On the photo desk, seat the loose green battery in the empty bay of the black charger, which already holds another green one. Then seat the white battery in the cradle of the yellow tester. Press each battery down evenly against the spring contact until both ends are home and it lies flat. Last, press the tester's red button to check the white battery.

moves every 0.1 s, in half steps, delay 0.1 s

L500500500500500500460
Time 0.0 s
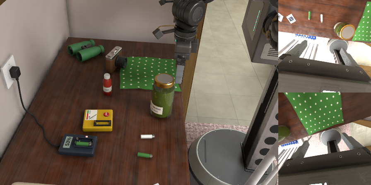C538 R554653557500600500516500599110e594549599 L542634452500600500516500599110e599551428

L496504494499500502460
L486510486500500504460
L472522471502500507460
L458532457502500511460
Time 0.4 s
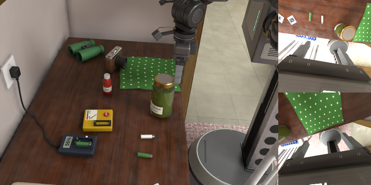C538 R554653557500600500516500599110e594549599 L541636451498600500516500599084e599552427

L448542445503500516463
L440546437504500518500
L438548432503500520500
L438550432503502520500
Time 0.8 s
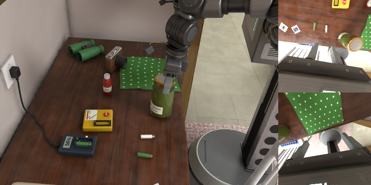C538 R554653557500600500516500599110e594549599 L530644439488599503516500599040e598559422

L441546435503502520500
L443544441504500518500
L452534450501500515500
L466524464500500511500
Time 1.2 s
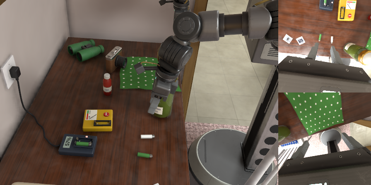C538 R554653557500600500516500599110e594549599 L518654426475597505517499599040e596569416

L481512482499500508500
L491506495500500504500
L498500499
hold
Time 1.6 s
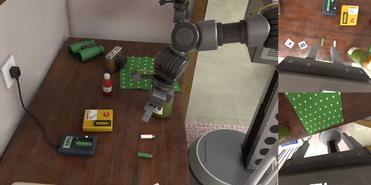C538 R554653557500600500516500599110e594549599 L515656422471596505517500599040e595573414

hold
hold
R502506501e500508500 L502506501e500508500
R502518501e500520500 L502518501e500520500
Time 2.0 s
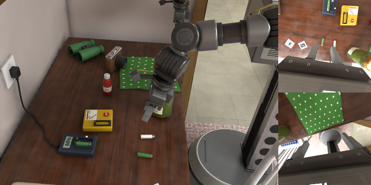C538 R554653557500600500516500599110e594549599 L515656422471596505517500599040e595573414

R500534500e500534500 L502534501e500534500
R499546502e498544499 L499546502e500544500
R499556502e496550499 L499556502e498550499
R500554500e496550499 L500554500e498550499
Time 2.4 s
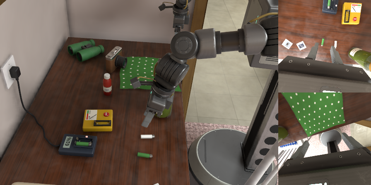C538 R554660557500600500516500599110e593555599 L515664422471596505517500599040e595579414

R500546500e498546499 L500546500e500546500
R500542500e500544500 L500542500e500544500
R502542501e500544500 L500542500e500544500
R502544501e500544500 L500542500e500544500
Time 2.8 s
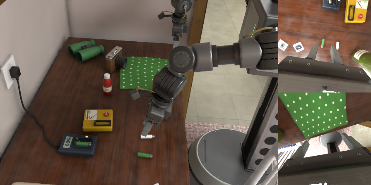C538 R554670557500600500516500599110e593565599 L515674422471596505517500599040e595588414

R500544500e500544500 L499544502e500544500
R500544500e500544500 L501544503e500544500
R500542500e500544500 L502542501e500544500
R502544501e500544500 L500542500e501544498
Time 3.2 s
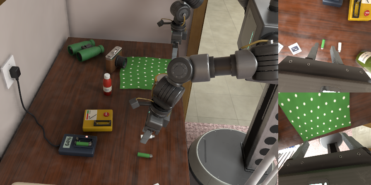C538 R554679557500600500516500599110e593574599 L515683422471596505517500599040e595597414

R500542500e500542500 L500542500e500544500
R499542502e500542500 L500542500e500542500
R499542502e500542500 L500542500e500542500
R502536501e504540501 L500536500e502540501
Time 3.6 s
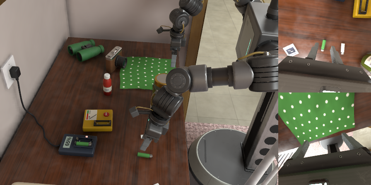C538 R554688557500600500516500599110e593582599 L515692422471596505517500599040e595606414

R502526501e506534502 L502526501e504534501
R500510500e506518502
R500502500e502504501
hold
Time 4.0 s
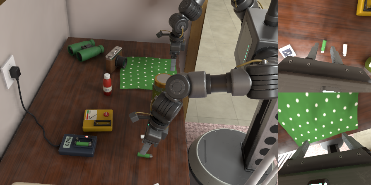C538 R554692557500600500516500599110e594589599 L515696422471596505517500599040e596613414

L500502500
hold
hold
L497514501
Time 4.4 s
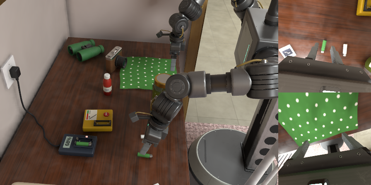C538 R554693557500600500516500599110e594589599 L515696422471596505517500599040e595613414

L497528503500500500488
L497540501
L497542501
L500534500
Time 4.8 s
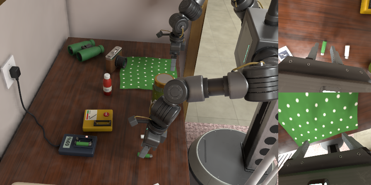C538 R554693557500600500516500599110e594589599 L514702422471596505517500599032e594615414

L500524500
L500512500
hold
L499500502
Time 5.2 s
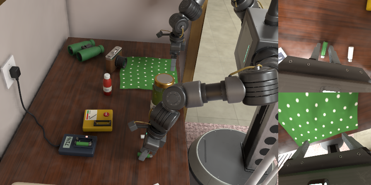C538 R554693557500600500516500599110e594589599 L514706422471596505517500599028e593618413

L501500503500500500482
hold
hold
hold
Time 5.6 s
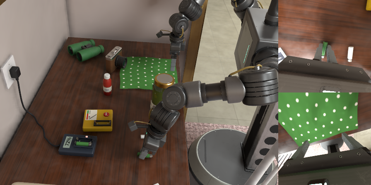C538 R554693557500600500516500599110e594589599 L514706423471596505517500599014e593618413

hold
hold
L500484500500500500497
L500466500500500500497
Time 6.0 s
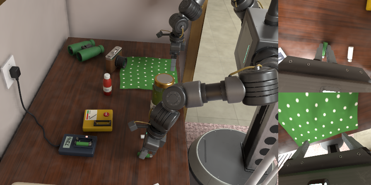C538 R554693557500600500516500599110e594589599 L514706423471596505517500599013e593618413

L497442501500500500497
L490426503499500502506
L462426510500498506500
L431440515500496511500
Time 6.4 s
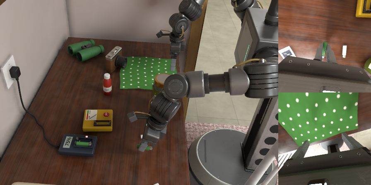C538 R554693557500600500516500599110e594589599 L513694423470595505517500599013e594613415

L407468521503496516500
L394488523502494518500
L392500520502494518500
L392500522502494518500
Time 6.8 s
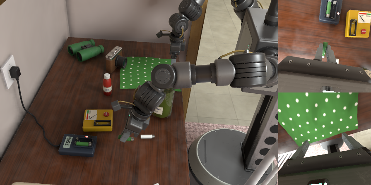C538 R554693557500600500516500599110e594589599 L494688427461592505513500599013e585611422

L391500524503494520500
L393500524503494520500
L399500520501496520500
L406498519502496518500
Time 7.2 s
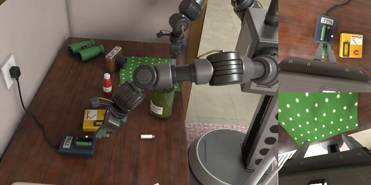C538 R554693557500600500516500599110e594589599 L472688431450586505510500600013e572616432

L429498514501496513500
L452500510501496509500
L477498504
hold
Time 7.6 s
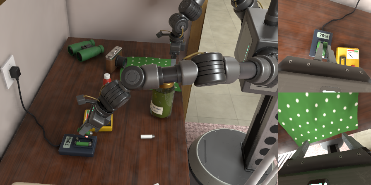C538 R554693557500600500516500599110e594589599 L459688434443582504507500600013e563623441

L500498500
hold
L500500500
L500504500
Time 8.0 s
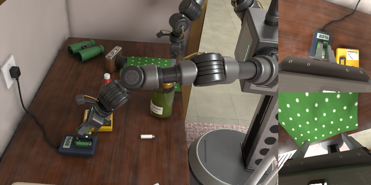C538 R554693557500600500516500599110e594589599 L459688434443582504507500600013e562624441

L500510500
L498518499
L496524500
L496528500
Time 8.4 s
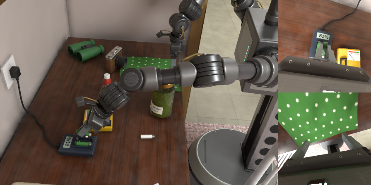C538 R554693557500600500516500599110e594589599 L458691433443582504507500600013e562625441

L497526501
L503522499
L506514500
L508508501500500500510
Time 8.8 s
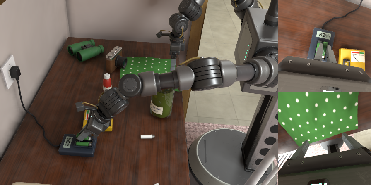C538 R554693557500600500516500599110e594589599 L458696433443582504507500600013e561628441

L506502502500500500506
L502498501
hold
hold
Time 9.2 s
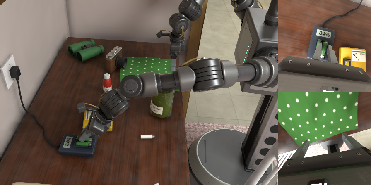C538 R554693557500600500516500599110e594589599 L459696434443582504507500600019e562628440

hold
L500492500
L500486500
L497480501
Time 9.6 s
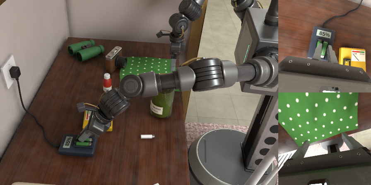C538 R554693557500600500516500599110e594589599 L459696433443582504507500600019e562628440

L496482500
L496488500
hold
hold
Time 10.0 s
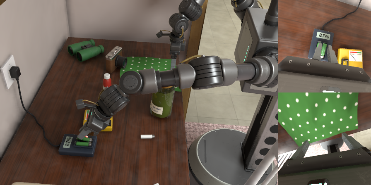C538 R554693557500600500516500599110e594589599 L458693433443582504507500600019e562627441

L502500501499500502481
hold
hold
hold
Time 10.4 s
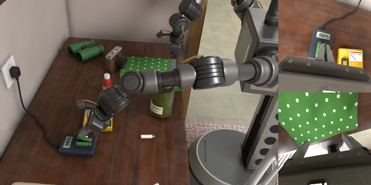C538 R554693557500600500516500599110e594589599 L458693434442582504507500600000e562626441

hold
L500504500
L500510500
L500514500
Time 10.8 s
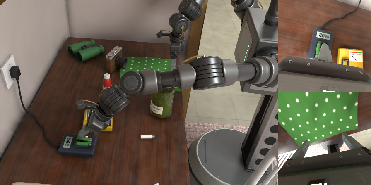C538 R554693557500600500516500599110e594589599 L458693434442582504507500600000e562626441

L500514500
L500514500
L500516500
L500520500
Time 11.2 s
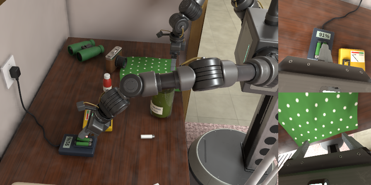C538 R554693557500600500516500599110e594589599 L458695434442581504507501600000e562628440

L500526500
L501532498
L503536499
L503534499e496504505
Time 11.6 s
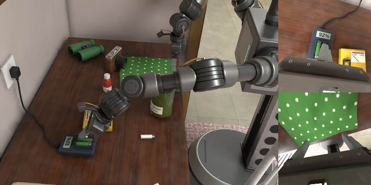C538 R555692557500600500516500599110e593589599 L458696434441580504507501600000e562629440

hold
L503526499500500494500
hold
hold
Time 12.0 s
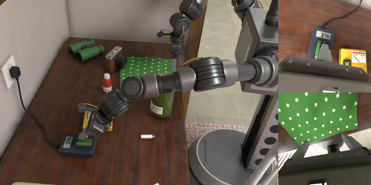C538 R555693557500600500516500599110e594589599 L458697434441580504507501600000e562628440

L503510499
L503492499500500494540
L506466500
L518440504
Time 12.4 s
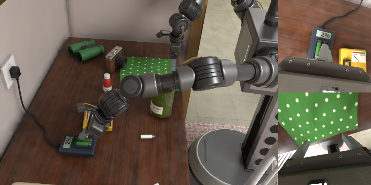C538 R554693557500600500516500599110e594589599 L458696433443582504507500600000e561627441

L555448512500496489500
L594474518501494481500
L614496521501492475500
L618508520499492474500
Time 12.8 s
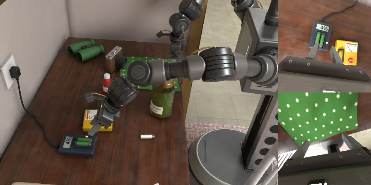C538 R554693557500600500516500599110e594589599 L471688436449586503504500600040e568617438

L620510521499492474500
L624510522499492474500
L624508522501492475500
L622508522499492474500
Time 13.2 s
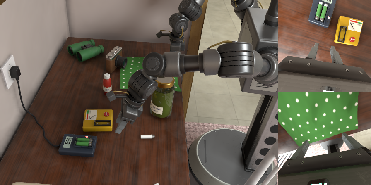C538 R554693557500600500516500599110e594589599 L494689441464593500499500600040e578608431

L614514521501494475500
L600522518500494477500
L566532512500496483500
L530536505
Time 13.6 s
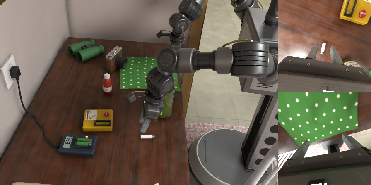C538 R554693557500600500516500599110e594589599 L516692445479598499494500600040e586604426

L508528501
hold
hold
L501498503
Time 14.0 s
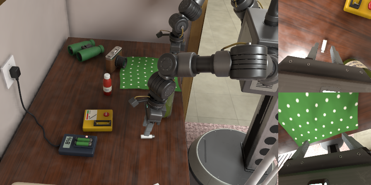C538 R554693557500600500516500599110e594589599 L518697445481598498494500600040e586606425

hold
hold
L498514499
L500528500500500500488
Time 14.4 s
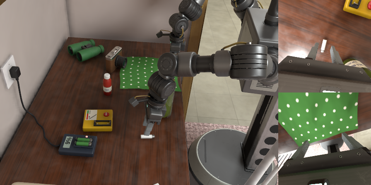C538 R554693557500600500516500599110e594589599 L518697445481598499494500600040e586606425

L500538500
L500540500
L500532500
L500522500
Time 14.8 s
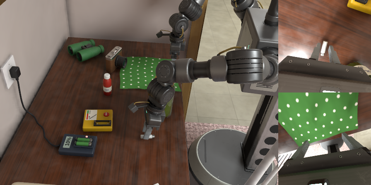C538 R554693557500600500516500599110e594589599 L517704445481598498494500600028e583609425

L500512500
hold
hold
L502498501502500501482
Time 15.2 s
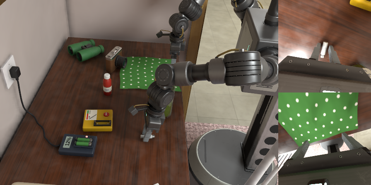C538 R554693557500600500516500599110e594589599 L517707445481598498494500600028e582611425

hold
hold
hold
L499500502
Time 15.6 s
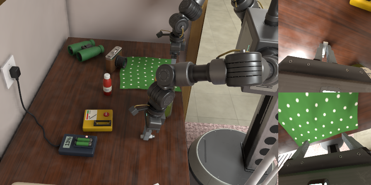C538 R554693557500600500516500599110e594589599 L518707445481598499494499600013e583611424

hold
hold
L500500500
hold
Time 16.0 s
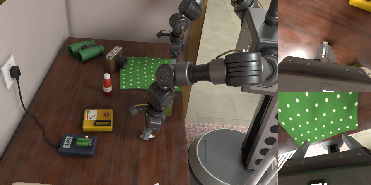C538 R554693557500600500516500599110e594589599 L517707445481598499494500600013e583611424

hold
L500484500
L500462500
L500432500
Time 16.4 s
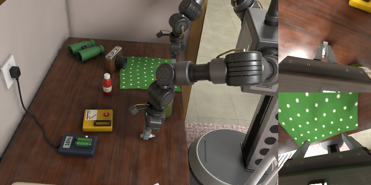C538 R554693557500600500516500599110e594589599 L517705445481598499494499600013e583611424

L497410503
L476402508499500502500
L449412517498502506500
L416444525498502512500
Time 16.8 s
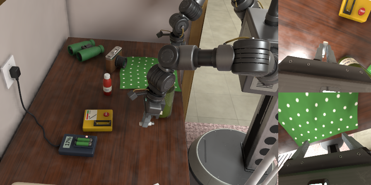C538 R554693557500600500516500599110e594589599 L515687446479598499494499600013e587603427

L395476531498502516500
L384498532499500519500e438528547
L384502532499500519500e438536546
L388504531499500519500
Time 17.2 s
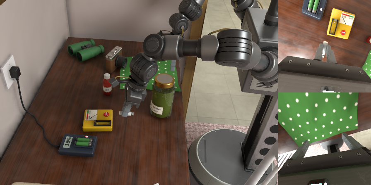C538 R554693557500600500516500599110e594589599 L494682452470595498495500600013e577602438

L397502530498502518500
L419502523499502515500
L445500516500500511500
L471500509500500506500
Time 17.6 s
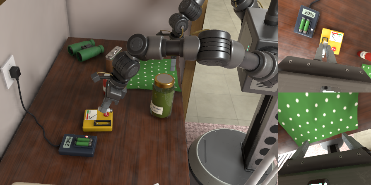C538 R554693557500600500516500599110e594589599 L475683457460592498496500600013e566608449

hold
hold
hold
L500510500
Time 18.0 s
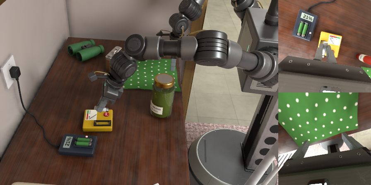C538 R554693557500600500516500599110e594589599 L473683458458591498496500600013e564610451

L499520497
L499534497501500503500
L499540497
L499542497
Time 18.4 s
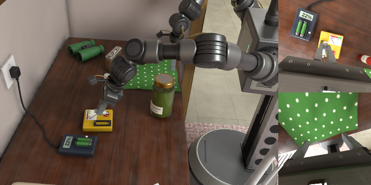C538 R554693557500600500516500599110e593589599 L472688457458591498496500600013e564611450

L498536499
L499530502
L502524501
L506520500
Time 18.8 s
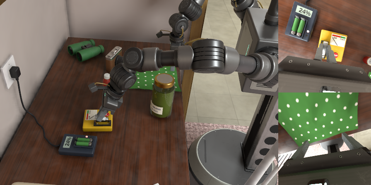C538 R554693557500600500516500599110e593589599 L472695457457590498496500600013e562615448

L506514500
L506508500
L504506501500500500510
L500502500500500500506
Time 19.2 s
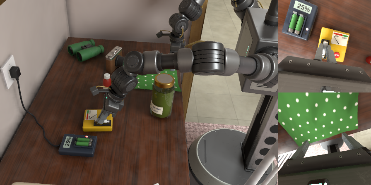C538 R554693557500600500516500599110e593589599 L473698457457590498496500600013e562617447

L500500500
hold
hold
hold
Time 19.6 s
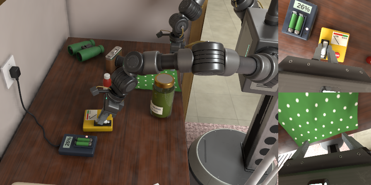C538 R554693557500600500516500599110e593589599 L473698457457590498496500600019e562617447

L500492500
L500486500
L496476500501498498500
L491474501
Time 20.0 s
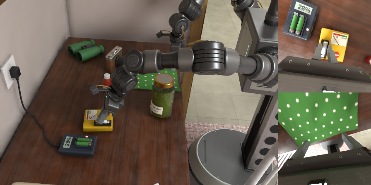C538 R554693557500600500516500599110e593589599 L473696457457591498496500600019e563616447

L491482501
hold
L500498500
L500498500499500502481
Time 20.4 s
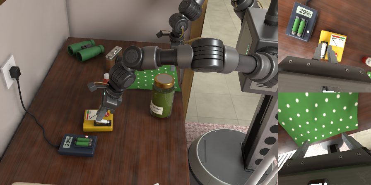C538 R554693557500600500516500599110e593589599 L472693457458591498495500600019e562615449

hold
hold
hold
L500502500
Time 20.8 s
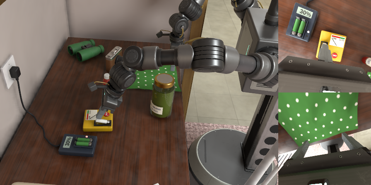C538 R554693557500600500516500599110e593589599 L472693457457590498495500600000e562615449

L502506501
L502510501
L500514500
L500514500
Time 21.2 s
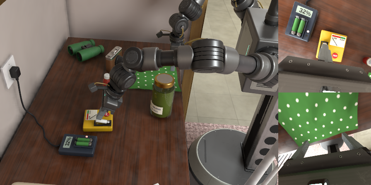C538 R554693557500600500516500599110e593589599 L472694457457590498495500600000e562616448

L500514500
L502514501
L500518500
L500518500
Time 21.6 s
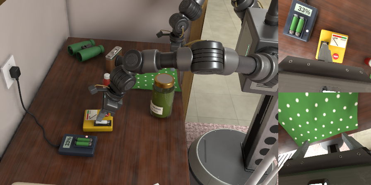C538 R554693557500600500516500599110e593589599 L472696457457590498495500600000e562617448

L501520498499500497500
L503522499
L503524499
hold
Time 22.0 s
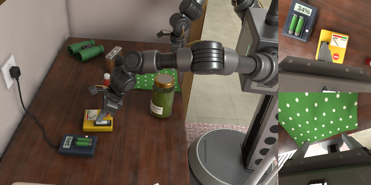C538 R555692557500600500516500599110e593589599 L472697457457590497495501600000e561618448

hold
L503508499
L502494501
L504482512
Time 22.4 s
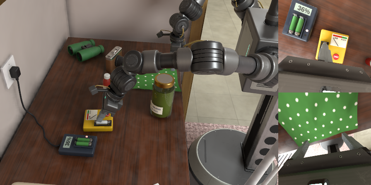C538 R554693557500600500516500599110e593589599 L472697457457590497495501600000e561617448

L509474529
L519480547
L522496555
L518514549
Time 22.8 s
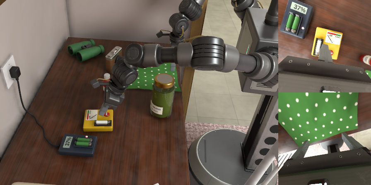C538 R554693557500600500516500599110e594589599 L474693464458591497495501600000e562614450

L510524536
L506528519
L504524508
L502518501
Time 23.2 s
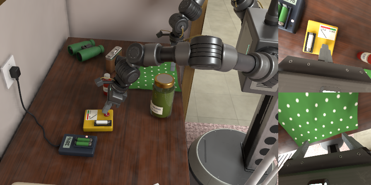C538 R554693557500600500516500599110e594589599 L476698470458591497495501600000e561614451

L500514500
L500510500
hold
hold
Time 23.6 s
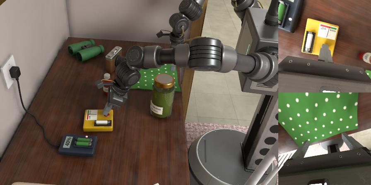C538 R554693557500600500516500599110e593589599 L476700470458591497495500600000e561616451

hold
hold
hold
L500492500
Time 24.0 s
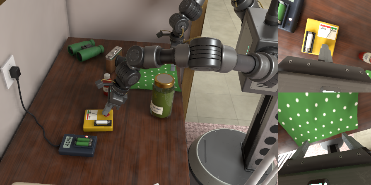C538 R554693557500600500516500599110e593589599 L476700470458591497495500600000e561616451

L500476500500500500540
L500452500500500500540
L500430500500500500540e513476500
L502418501500500500540e513476499
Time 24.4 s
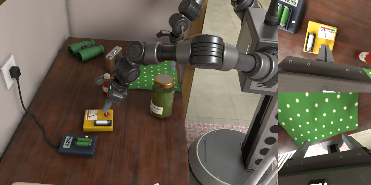C538 R554693557500600500516500599110e593589599 L476694470458591498495500600011e562613451

L500418500500500500540e511480500
L500436500500500500540e508486503
L500456500500500500540e503494503
L500480500500500500540
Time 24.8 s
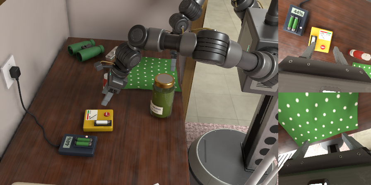C538 R554693557500600500516500599110e594589599 L476679470458591498495500600068e564609451

L500492500500500500535
L500500500
hold
hold
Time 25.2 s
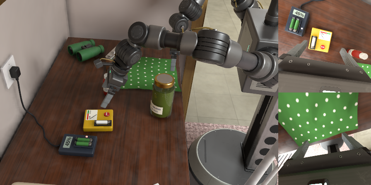C538 R554693557500600500516500599110e594589599 L476677470458591498495500600110e564609452

hold
hold
hold
hold
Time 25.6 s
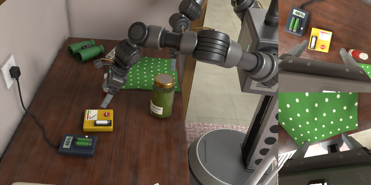C538 R554693557500600500516500599110e594589599 L476677470458591498495500600110e564609452

hold
hold
hold
hold
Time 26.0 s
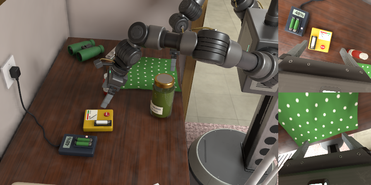C538 R554693557500600500516500599110e594589599 L476678470458591498495500600110e564609452

hold
hold
hold
hold
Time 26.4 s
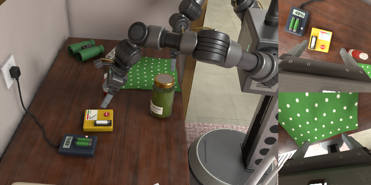C538 R554693557500600500516500599110e594589599 L476678470458591498495500600110e564609452

done
